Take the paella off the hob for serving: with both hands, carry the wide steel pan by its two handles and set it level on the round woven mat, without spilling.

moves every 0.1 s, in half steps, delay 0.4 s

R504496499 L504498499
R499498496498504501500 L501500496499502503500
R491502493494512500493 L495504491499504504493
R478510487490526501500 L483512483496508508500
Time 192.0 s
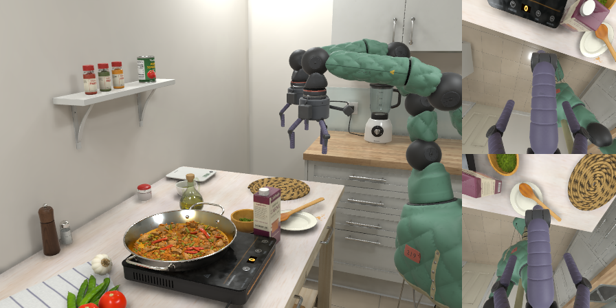C517 R563594643500600500463500593102e651531647 L559587546500600500463500593102e643546530

R465516480484540502488 L470520475496512512486
R453522474477552502500 L461528467493516515500
R443526471473560503493 L453532464492518520480
R439528471472566504500 L450534461491520522500
R438528469472568504493 L449536459491522522493
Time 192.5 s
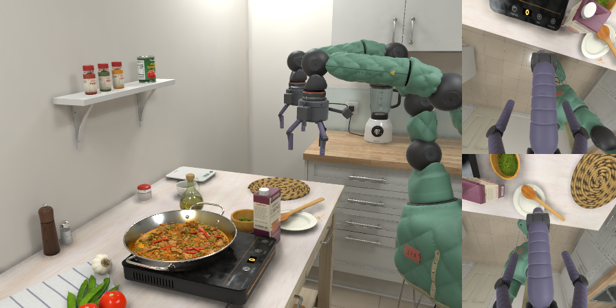C517 R561595642500600496473504596093e649531647 L556589544497600499466500594102e643546530

R438526469470568504500 L449536459491522522500
R435526468470568504493 L449538459493522522493
R436526470470568504500 L449536459493520522500
R436528470470568504493 L449536459491520522493
R434526470470568504500 L447534459491520522500
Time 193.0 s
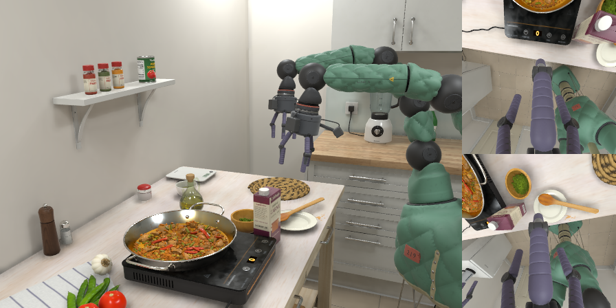C517 R547602636492597478519524595075e641534648 L545597536482598494480502598076e642547526

R434528470470568504493 L448536461491522522493
R434528470470568504500 L447536459491522522500
R436528470470568504495 L449536459491522522495
R437526472470568504500 L449536459491522522500
R437526472470568504500 L450536461491520522500
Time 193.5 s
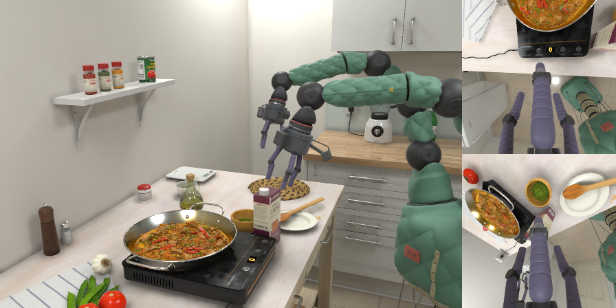C517 R532608630474590465562544566060e635537648 L533606528466594492496506600061e641549522

R436526474472568504500 L448536461491520522500
R436530474472568504500 L449536463491520522500
R437532473472568504500 L448540468493522522500
R440536475470568504500 L448544472493522522500
R447536476472564504500 L452542479493520522500
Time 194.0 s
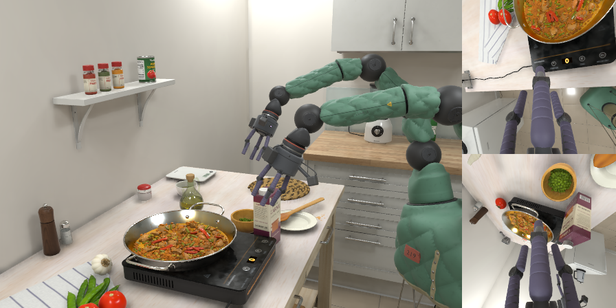C517 R517615624453581464582554515051e630541647 L521615519450586493510514598051e639552517

R455536482476558504500 L459540485492518520500
R462532484478552504500e470534477 L465538491493516517500
R466532487478550504500e473550471 L467536497493514517500
R466532487478550504500e482562466 L468538501495514515500
R468534488480548503500e484576461 L470536500495514515500
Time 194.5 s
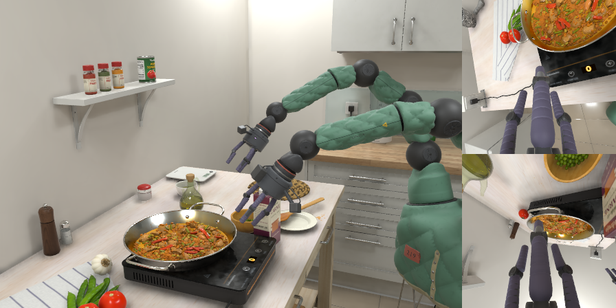C517 R503624619437573475576553462051e623545644 L509624513436577497523522595051e634559513

R476530492482540504500e490572465 L475530501496512512500
R483524495486532503500e494564470 L484524502496510512500
R488518496490526501500e496560472 L489518504497508510500
R489516498490524501500e497572469 L491516505497508510500
R490516495490522501500e504588464 L489516504496506508500
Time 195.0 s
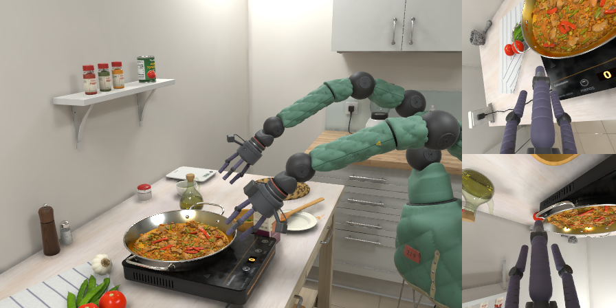C517 R495632616429569489555545429051e619555638 L501633512428569502531530590051e630567511

R490516497492522501500e505600460 L491516503498506507500
R494516496492520501500e507604459 L491514505498506507500
R497508497494514502500e504580469
R501502497496508501500 L499502503499502503500
hold
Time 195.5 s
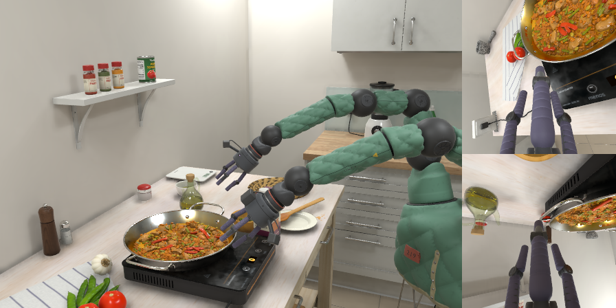C517 R491638616427568497539539416051e619570632 L497638513424564504534535587051e628571510

hold
hold
hold
hold
R504494499
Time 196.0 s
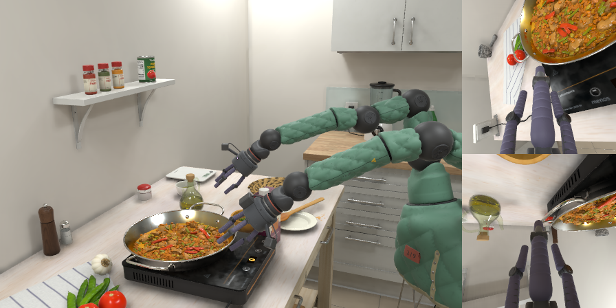C517 R490640615427568501532536412051e621584626 L496640514422563506535536586051e626573510

R506492498 L506494500
R506490498 L508492499
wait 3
R497506497
R490518495
R480536492e468536488
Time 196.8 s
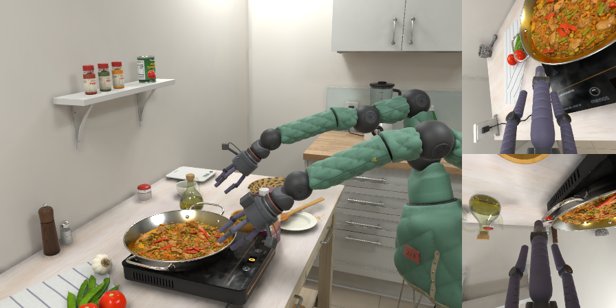C517 R490639615427568501532536412051e621583626 L496640514422563506535536586051e627573510

R471550489e460548484
R466558489e455556482
R466558487e455556482
R473550489
R478538491
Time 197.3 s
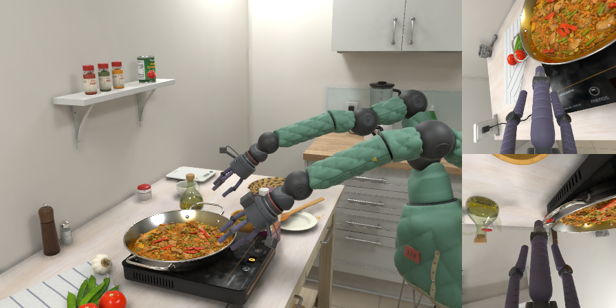C517 R488643614427568501532536412051e619586625 L496640514422563506535536586051e627573510

R485526495
R488518496501498502500
R495512498500498500500
R497504499
hold
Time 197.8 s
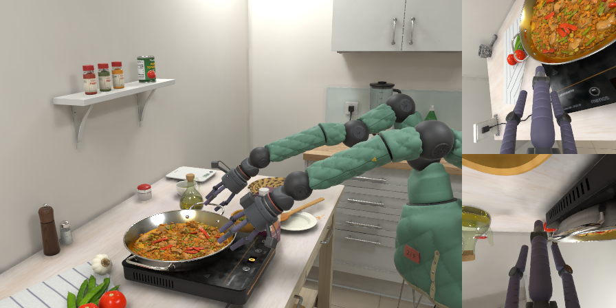C517 R480655612427568501532536412051e611596622 L496640514422563506535536586051e627572510

R504496499500500500481
hold
R503494497
hold
hold
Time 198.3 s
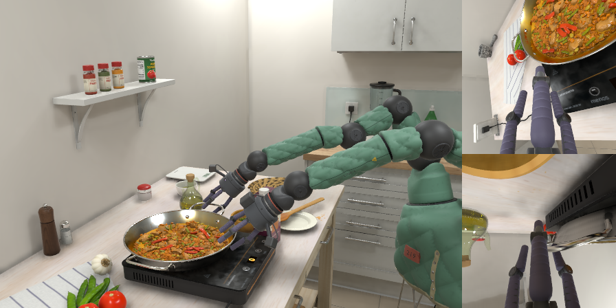C517 R479658612427568501533536413051e609598622 L496640514422563506535536586051e627572510

hold
R504494499500500500490
hold
hold
hold
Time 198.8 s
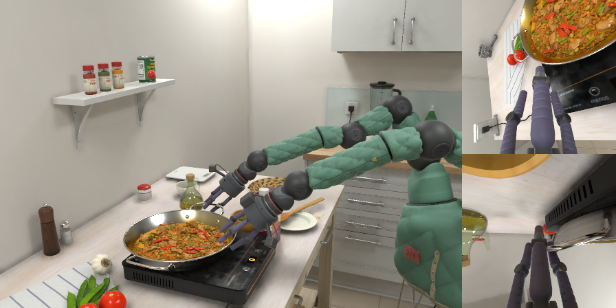C517 R479658612427568501533536413032e609598622 L496640514422563506535536586051e627572510

R504496499501500502496
hold
R501496497
R501494497500500500500
hold
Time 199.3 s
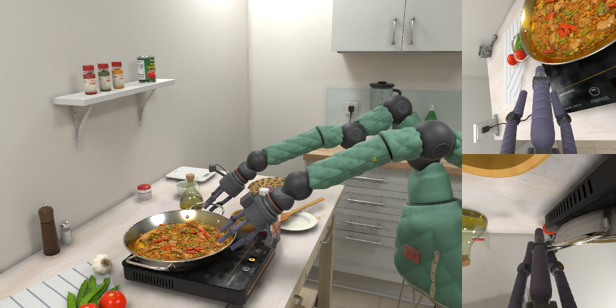C517 R479658612427568501533536412020e609598622 L496640514422563506535536586051e627572510

hold
hold
R504494499500500500496
hold
hold
hold
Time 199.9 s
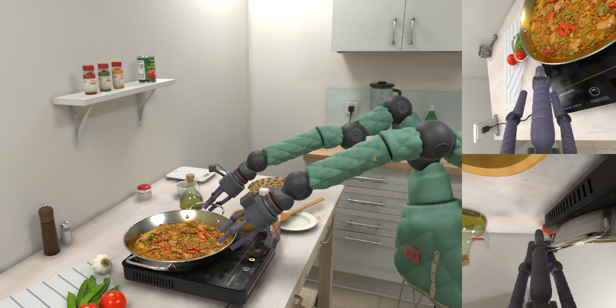C517 R478658611427568501533536413018e609598622 L496640514422563506535536586051e627572510

hold
hold
R502494499500500500496
hold
hold
hold
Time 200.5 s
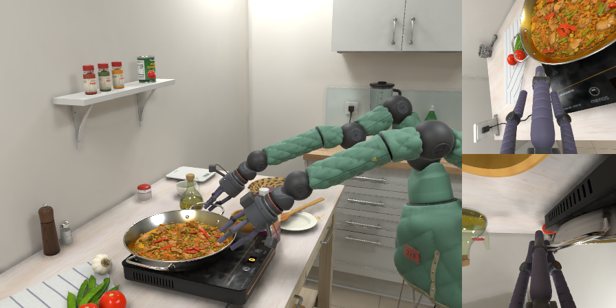C517 R478658611427568501533536413014e609598622 L496640514422563506535536586051e627572510

R504494499501500502487
hold
hold
hold
hold
hold
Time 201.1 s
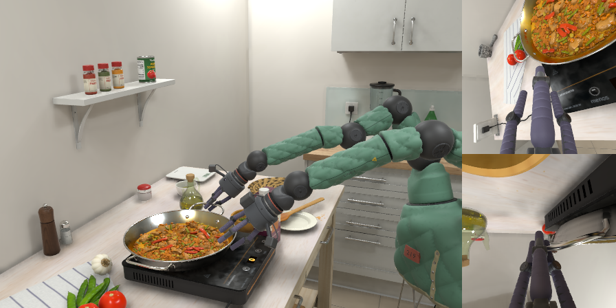C517 R478658611427568500533536413012e609598622 L496640514422563506535536586051e627572510

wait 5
R505494496
hold
hold
R508494504
R510494509500502500500
R513494519
R516494528e501488515
R517494536e501478521
R519496542e502474525
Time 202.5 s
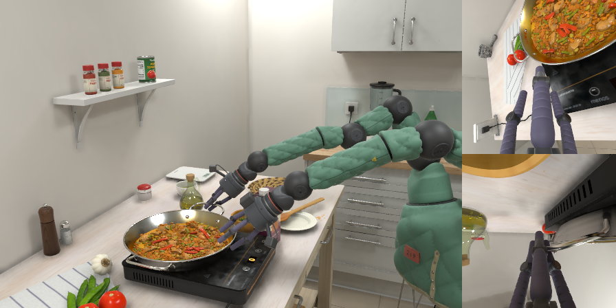C517 R479658611426568501533536413012e609598622 L496640514422563506535536586051e627572510

R521498541e500476523 L504496501
R519500542
R515504541503498497500
R510506539505494496500
R502506535509490495500 L503496501
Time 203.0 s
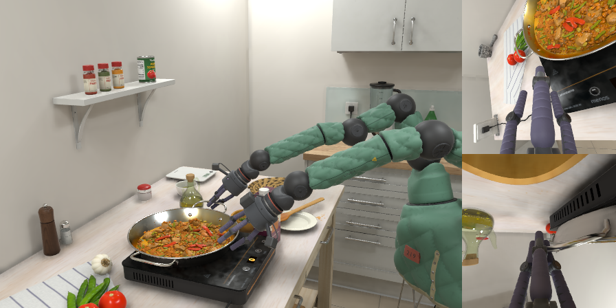C517 R481658617426567501532537413012e611595625 L496640514422563506535536586051e627572510

R496506529513486493500
R489506523514484493500
R486508515515482495500
R483506512515482495500
R484506508516480497500
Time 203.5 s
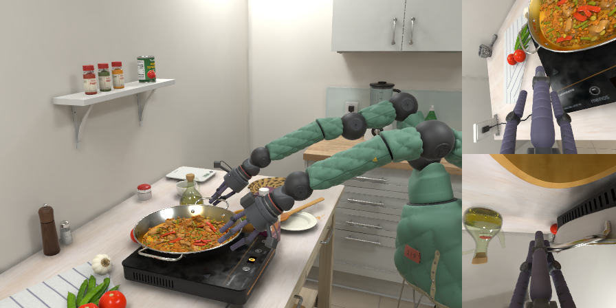C517 R482658624427568500536539415012e611590629 L496640514422563506535536586051e627572510

R482506504516480497500
R482506502516478497500
R482506502516478497500
R481506500516478497500
R483506500516478498500
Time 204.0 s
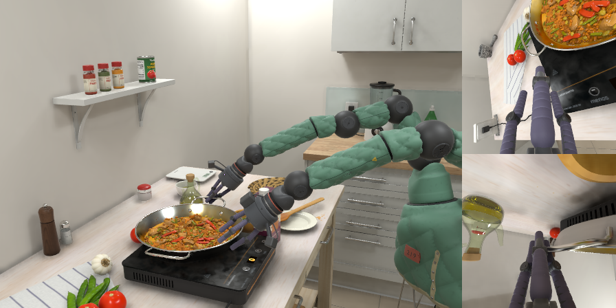C517 R478658627429571499547546424012e605589631 L496640514422563506535536586051e627572510

R483506500516478498500
R483506500515478501500
R482506498515478501500
R480506497515478501500
R480506497516478498500
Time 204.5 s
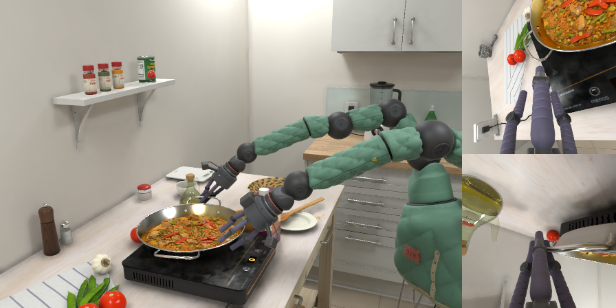C517 R472658628431573498557552437012e599590632 L496640514422563506535536586051e627572510

R479506495516478498500
R481506494517478500500
R481504494517478500500
R481504494517478500500
R480504492518478502500
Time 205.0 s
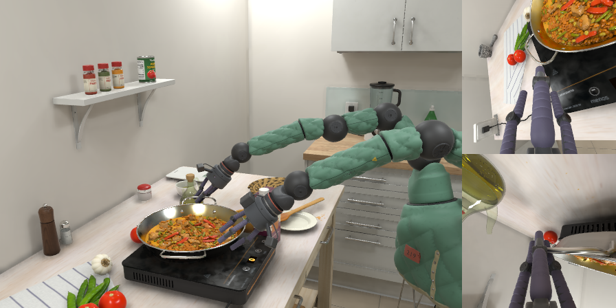C517 R467658629432573498564559451013e595592632 L496640514422563506535536586051e627572510

R480504492516478503500
R480504490516478503500
R480504490516478503500
R479504488516478503500
R479504488516478503500
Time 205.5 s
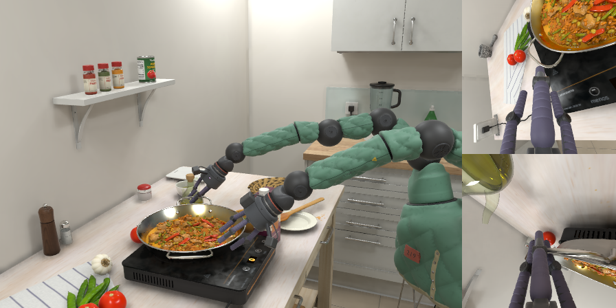C517 R461658629431572498568565466013e590596630 L496640514422563506535536586051e627572510

R481504488516478503500
R481504490517478505500e479524495
R483504489517478505500e477522495
R487504488514480504500e482518496
R492504488511482502500
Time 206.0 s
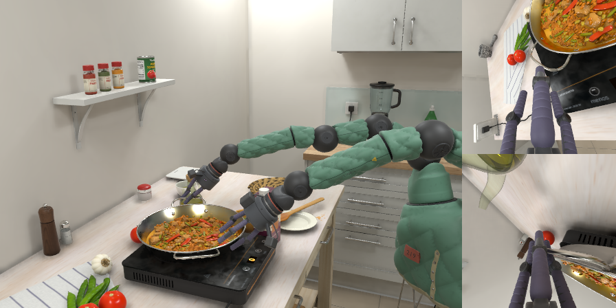C517 R456658628429571498570569482014e586601628 L496640514422563506535536586051e627572510

R494504489509486501500
R501504491506488500500
hold
hold
R509504497
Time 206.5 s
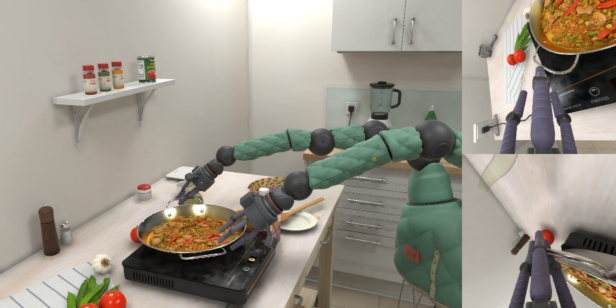C517 R451658626427568497568573496014e583604627 L496640514422563506535536586051e627572510

hold
hold
R509504497502496499500 L494506500
R509502497506498500500 L483516500499500503500
R510498499513502502500 L469534503498500505500
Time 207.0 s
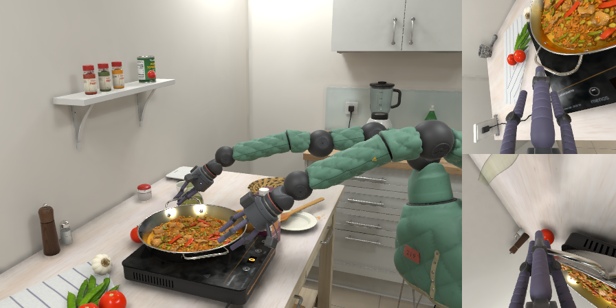C517 R450658626426568497568574499013e582605627 L496640514422563506535536586051e627572510

R509492501523508505500e503504478 L459544504496500508500
R509490501528512507500e504508471 L455552505494500508500
R507488502531512508500e504512469 L456552507
R509488501524510506500e499512475 L465546510
R509488501517506505500e498508484 L474538509499500503500
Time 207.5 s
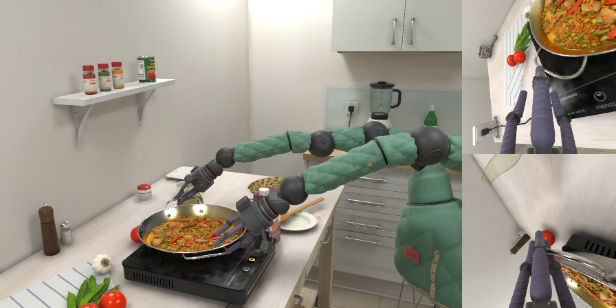C517 R450658626425567502567575501013e583605626 L492644514421562505535537586051e624576511

Re495504491 L482530509
L486524507
L493514505
L501506502
hold
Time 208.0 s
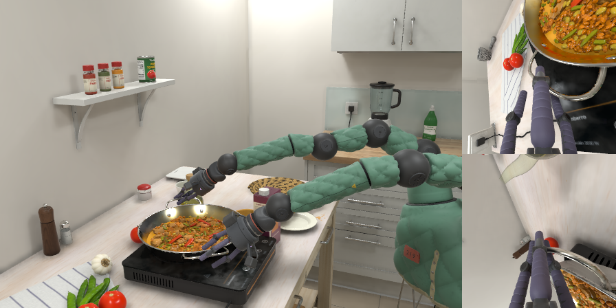C517 R450657626423561519563577509012e584606621 L483655516420559504534540585051e617592515

L506496498501500502481
L506496500
hold
hold
R506490500
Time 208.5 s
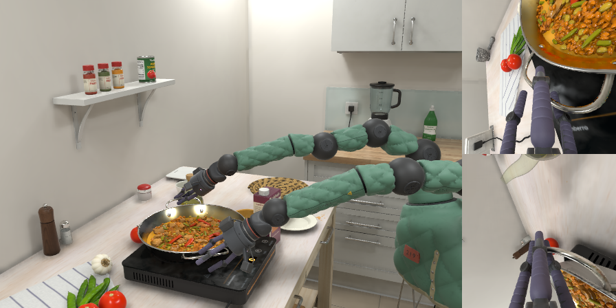C517 R450657626423561520563577509012e584606620 L481658517419559504534541585051e615599517

hold
L506496500500500500490
L504494501
hold
R506490500
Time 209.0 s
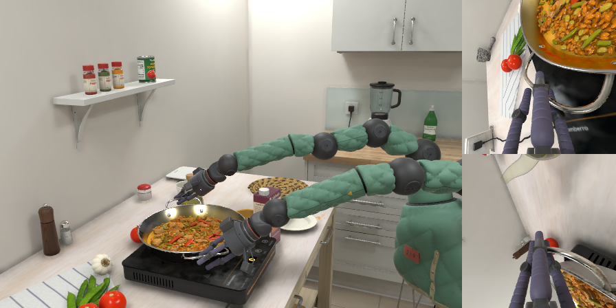C517 R450657626423561520563577509012e584606620 L480658517419559504534541585032e615598517

hold
L506494500500500500496
hold
L507494502
hold
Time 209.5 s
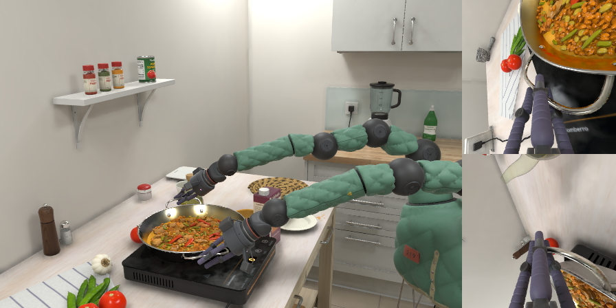C517 R450657626423561520563577509012e584606620 L480658517419559504534540585022e615599517

L507494502500500500496
hold
hold
hold
L506496500500498500496
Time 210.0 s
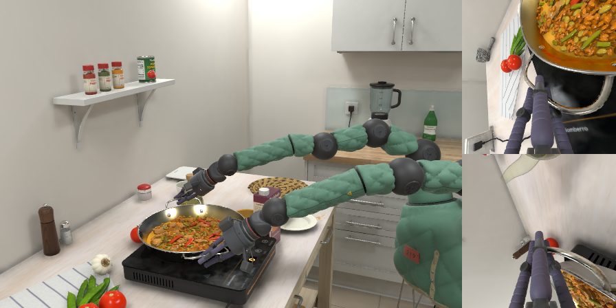C517 R450657626423561520563577509012e584606620 L480658517419559504534540585016e615599517

hold
hold
hold
L506496500500500500487
hold
hold
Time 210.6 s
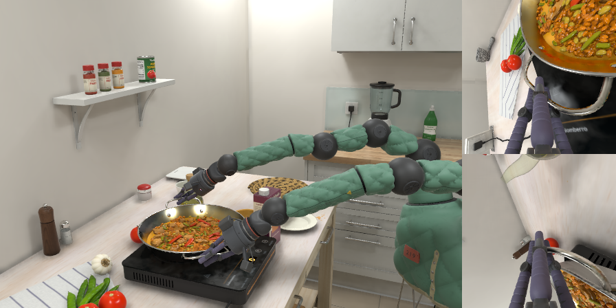C517 R450657626423561520563577509012e584606620 L480658518419559504534540585013e615599518

hold
hold
hold
hold
hold
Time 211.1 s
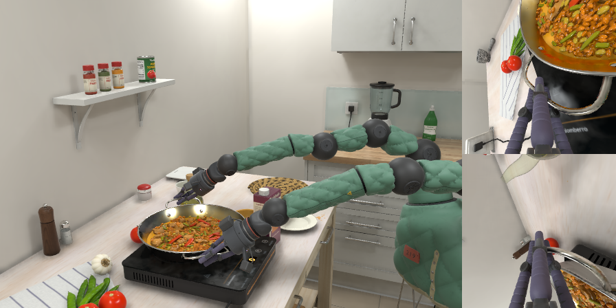C517 R450657626423561520563577509012e584606620 L480658518419559505534541585012e615598517

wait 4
L508494497
hold
hold
hold
R508486499 L508492497500498500500
R508482499501502502500 L508486497
R506474500 L508478497501498502500
R506468500499502504500 L508470497
R506460500 L508460497499498503500
R508454499 L507450495499498504500
R511450500 L508450497
R511456500e497486499 L509454497
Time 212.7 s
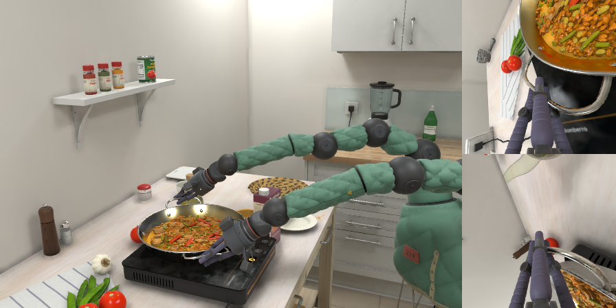C517 R450657626423561520563577510012e584605620 L480658518419559505534541585012e615597517

R508464499e495492498 L508460497
R508474499e494502496 L507468495
Re492510494
R508486499
hold
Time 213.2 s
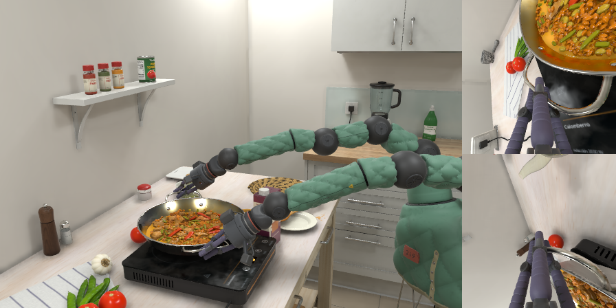C517 R450650626422560520562578510012e585601621 L481652518418557504534542584012e617593517

hold
hold
hold
hold
hold
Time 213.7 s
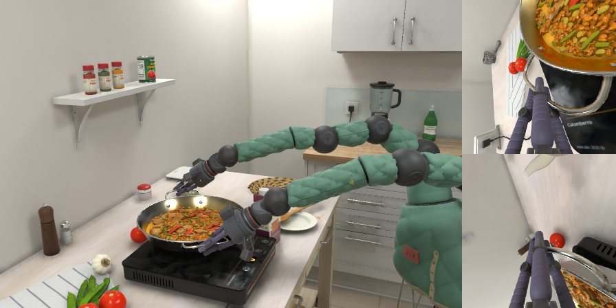C517 R450648626422560520562578509012e585599621 L480649518418557504534542584012e617592517

R509482501 L508484497
R509476501 L508476497
R509462501 L509462497
R508448499 L509448497
R509432501 L509432497
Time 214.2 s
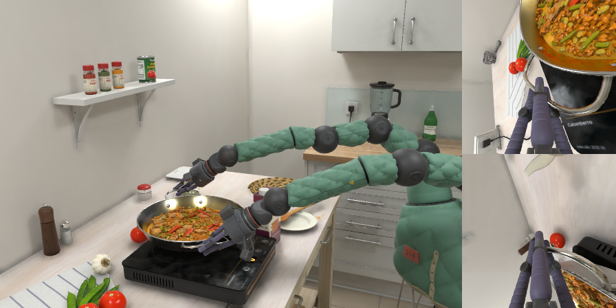C517 R450648626422560520562578509012e585599621 L480649518418557504534542584012e617592517

R509420501 L508420499
R510408505 L510408503
R513398508 L513398506
R518394515 L517392511
R523396522 L521396518
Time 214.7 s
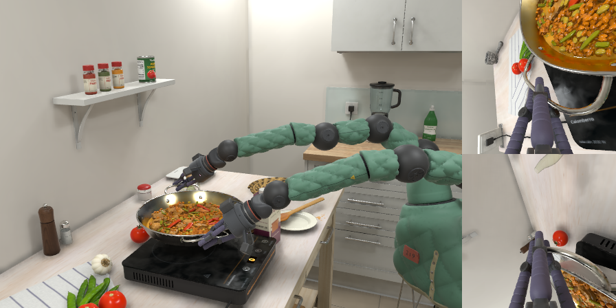C517 R450642626422560520562578509012e586596621 L481643518418557504534542584012e618589517

R525406529 L526406527
R529416539 L530418536
R534434547 L535434545
R542448557 L540450554
R547464566 L547466562
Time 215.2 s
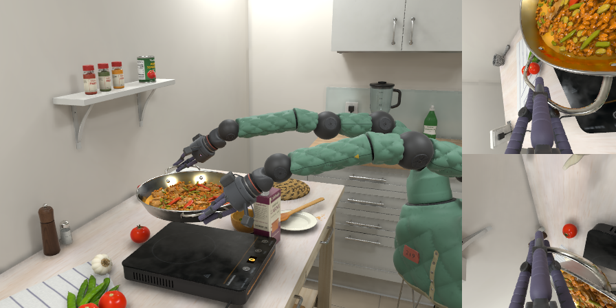C517 R451623628422560520562578509012e588586623 L482624520418557504534542584012e620580519

R551474573 L550476569
R553482579 L555486576e521456524
R555486582 L556488580e520456527
R559490589 L561490587e521458531
R565490598 L565490594e524462536
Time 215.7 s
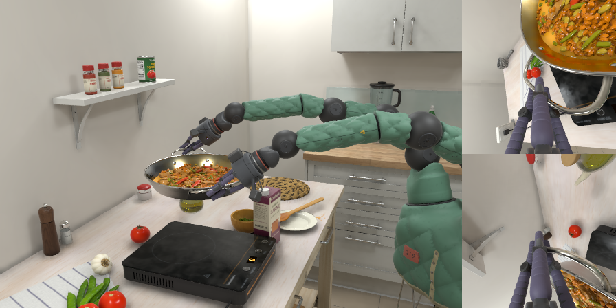C517 R457612639422559520562578510012e594575630 L488612530418557504533542584012e626568522

R569490603 L570492600e523466541
R570488607e542464551 L570492602
R569488605 L570492602
R569488605 L570492602
R569490605 L570492602
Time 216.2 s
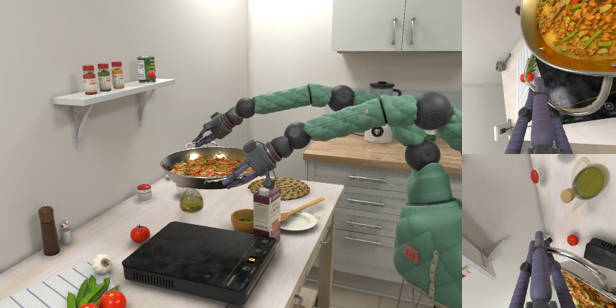C517 R468611657422559519562578510012e605566641 L499612549418557504533542584012e633556527

R567488606 L570492602
R567490604 L570494602
R567490604 L570494600
R565490600 L566494597
R565492598 L563494594
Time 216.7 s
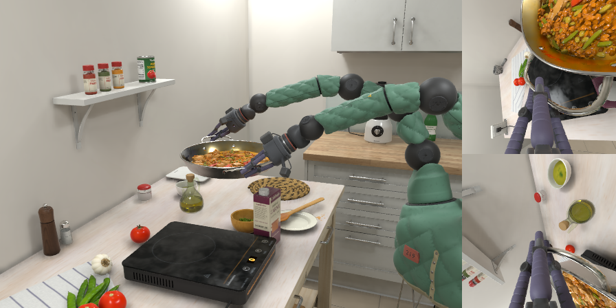C517 R482611680422559519562578509012e616557652 L512611572418557504533542584012e640549536

R565494598 L564500596
R566502602 L566506597
R567514604 L568516601
R567524606 L568524601
R569534605 L568536601
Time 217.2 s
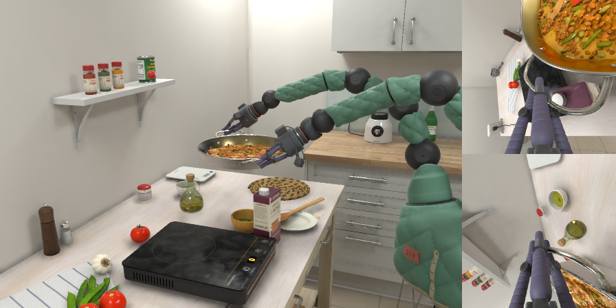C517 R495611703422559519562578510012e623553659 L526612595418557504533542585012e646545547

R569542605 L568544601
R569552603 L569554599
R566558602 L567560599
R564560596 L565562594
R560558591 L561560587
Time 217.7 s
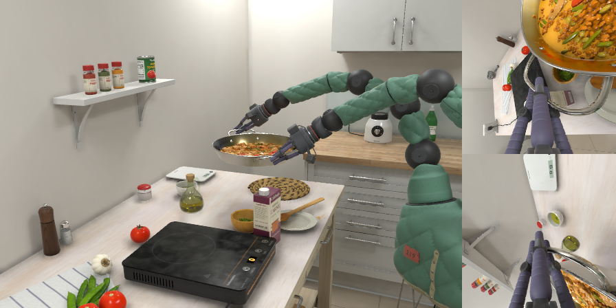C517 R509616726422560519562578510012e628556667 L539617618418557504533542585012e650547561

R558558585 L557560582
R555560582 L555562578
R552562575 L551566573
R548564570 L549566565
R542562559 L542564557
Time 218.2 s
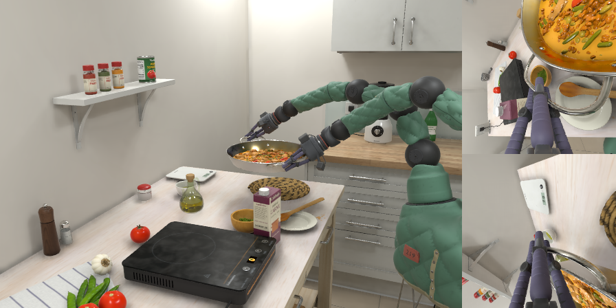C517 R522631749422560519562578510012e629567676 L553632640418557504533542585012e653554578

R537560550 L538564548
R532558542501504502500 L531562538e497556552
R527556533 L528558530
R522550526501506502500 L521552522
R517542517 L518544515
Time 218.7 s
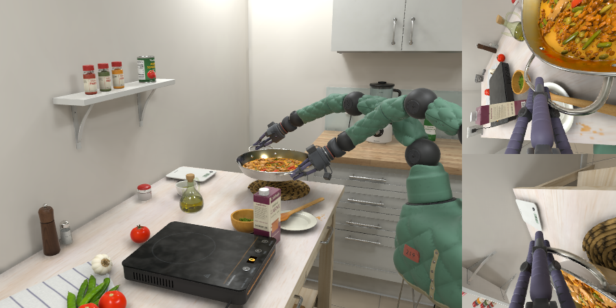C517 R532647766422559519562578510012e630581686 L563648657418557504533542585012e655566593

R512532511 L513536506
R508524506 L509528501
R504524501501502502500 L505522496
R504520501 L504518494
R504514499 L504514494
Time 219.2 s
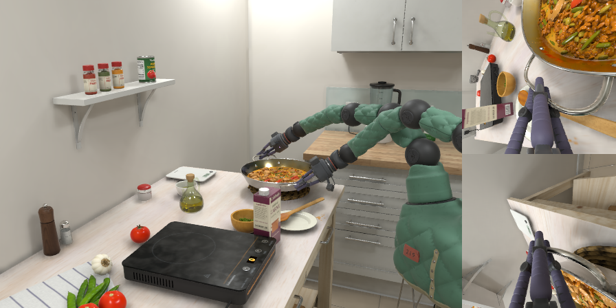C517 R537661773422559519562578509012e630593692 L567662665418557504533542585012e656576601

R506506498 L504510494
R506500498 L506504492
R506498498 L506500492
hold
hold
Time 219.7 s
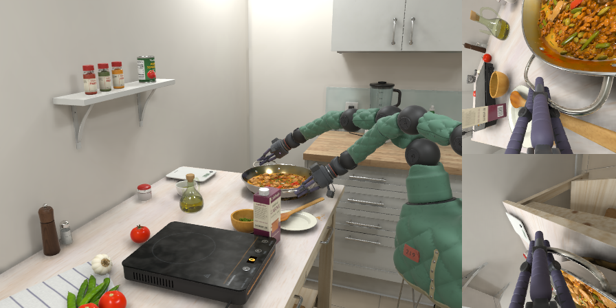C517 R537669774422559519562578510012e629599693 L568669666418557504533542585012e655581603

hold
hold
R506494498498504501510 L504494492499498498510
R504494499498504501504 L502498493499498498504
L501500491
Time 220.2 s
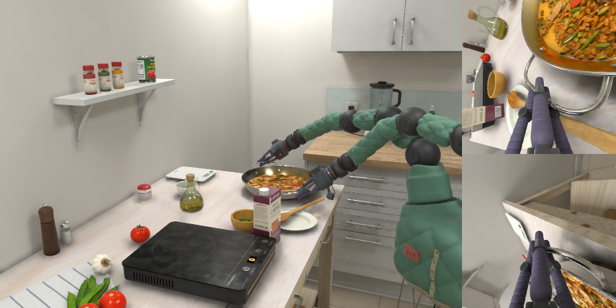C517 R537670774422559519561578510012e629600693 L568670666418557504533542585012e655582604

hold
R504496499501502502514 L504502492500500500514
R505502496
hold
hold
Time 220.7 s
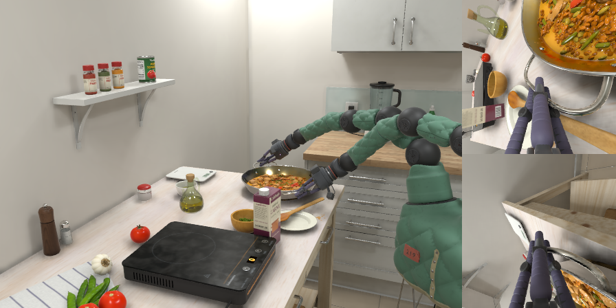C517 R537670774422559519562578509014e629600693 L568670666418557504533542585014e655582604

hold
L503496497
R504502494499500498509 L503496497500500500509
R503498497
L503496497
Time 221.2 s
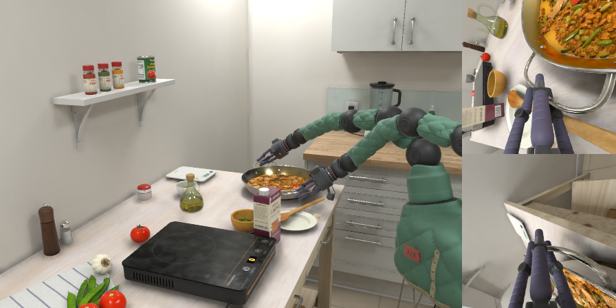C517 R537668775421558521561579509025e629600693 L568671665418557504533542585028e655582603

R504496499 L503496497
R504494499
R508488497 L509490495
R514480491 L514482493
R524468483 L524466489
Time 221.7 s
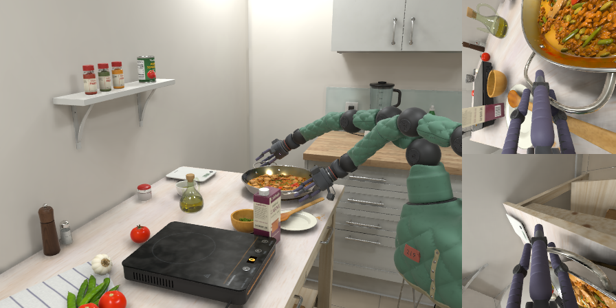C517 R537669775422559520562578509037e629600693 L568671665418557504533542585037e654582603

R532456478 L528462488
R531458479 L522468490
hold
hold
L502496499
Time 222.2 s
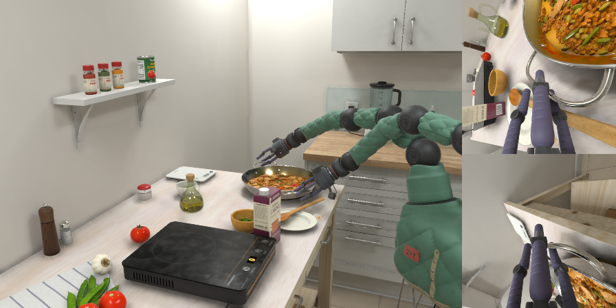C517 R538667774422559520562578509037e630597692 L570669664418557504533542585037e656579603

hold
hold
hold
hold
L501498497
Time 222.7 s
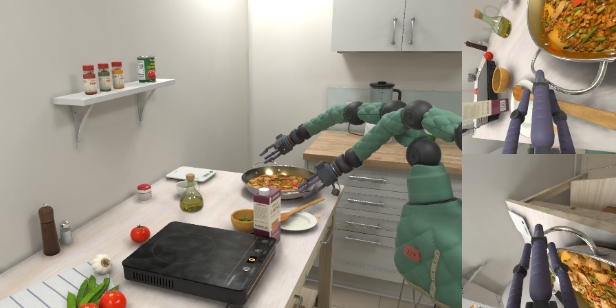C517 R542663772422559520562578509037e632591690 L572665663418557504533542585037e657576602

hold
L501496497
hold
hold
hold
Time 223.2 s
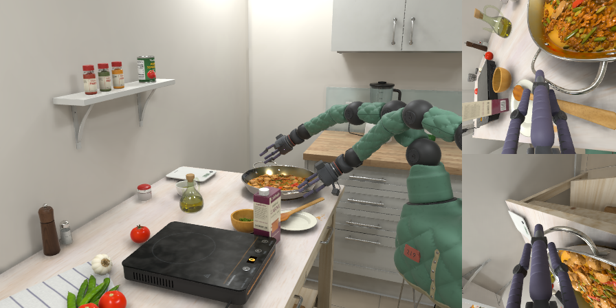C517 R542663772422559520562578509037e632591690 L572665663418557504533542585037e657576601

R508486497 L502484495
R511474496 L504470488
R517454494 L506446475
R520436491501500502540 L506430462500500500540
R521422493500500500540 L506416445500500500540
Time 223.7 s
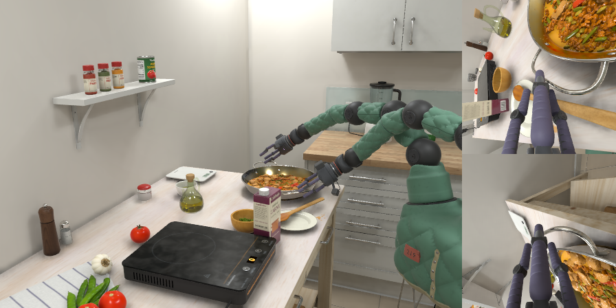C517 R542662772422559520562578509037e632591690 L572665663418557504533542585037e657576601

R521414495500500500540 L506414432500500500540
R518418498500500500540 L506418428500500500540
R516422498500500500540 L506428434500498500540
R513438500500500500540 L505442447500498500540
R510456499500498500530 L504458463499498498534
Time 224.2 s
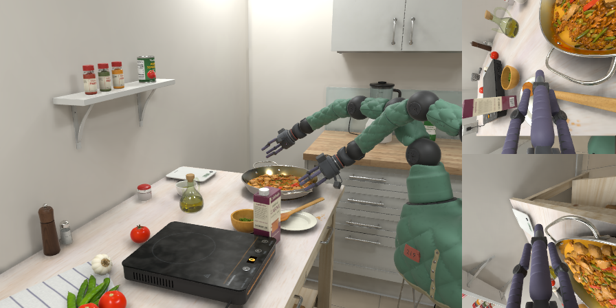C517 R545653771422559521561579509037e635583688 L572654658418557504533542585037e659566595

R508476497 L503476478
hold
R504492499
hold
R504494499
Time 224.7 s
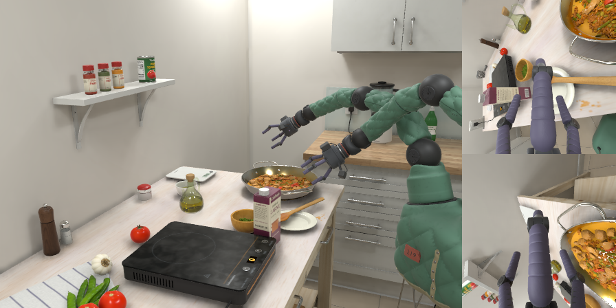C517 R548639771422559521562578509094e637574686 L573640644418557504533541585077e661552583

hold
hold
hold
hold
R502496499 L502496499
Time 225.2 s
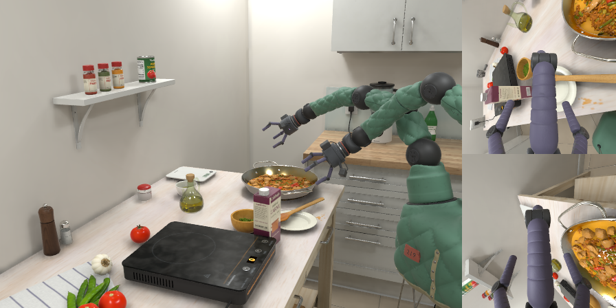C517 R548637771422559520561578509102e638574686 L573639643418558503533542585102e662551582

hold
hold
hold
hold
hold
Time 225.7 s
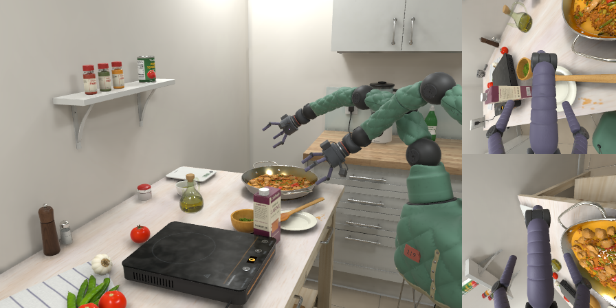C517 R548637771422559520561578509102e638574686 L573639643418558503533542585102e662551582

hold
hold
hold
hold
hold
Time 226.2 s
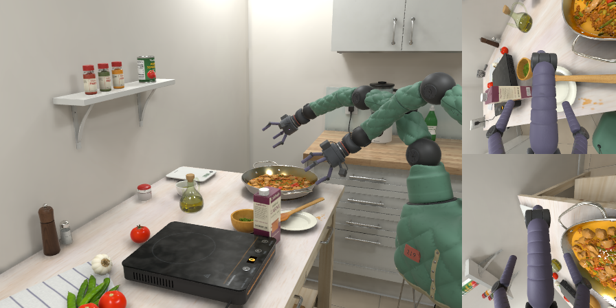C517 R548637771422559520561578509102e638574686 L573639644418558503533542585102e662551582

hold
hold
hold
hold
hold
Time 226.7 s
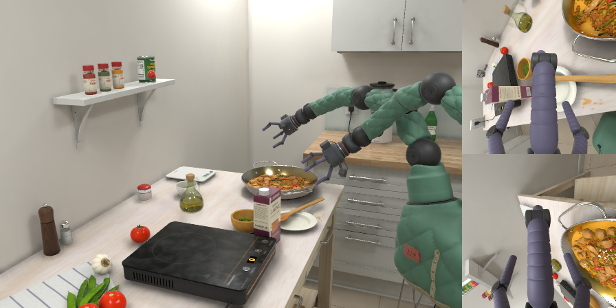C517 R548637771422559520561578509102e638574686 L573639644418558503533542585102e662551582

hold
hold
hold
hold
hold
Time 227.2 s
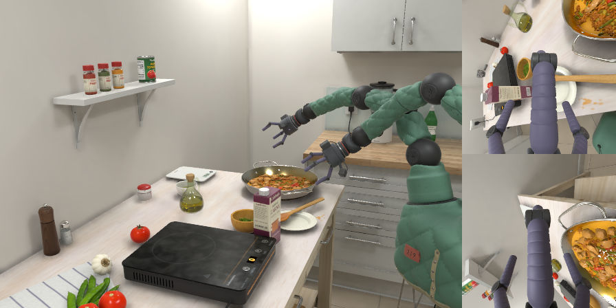C517 R548637771422559520561578509102e638574686 L573639644418558503533542585102e662551582

done
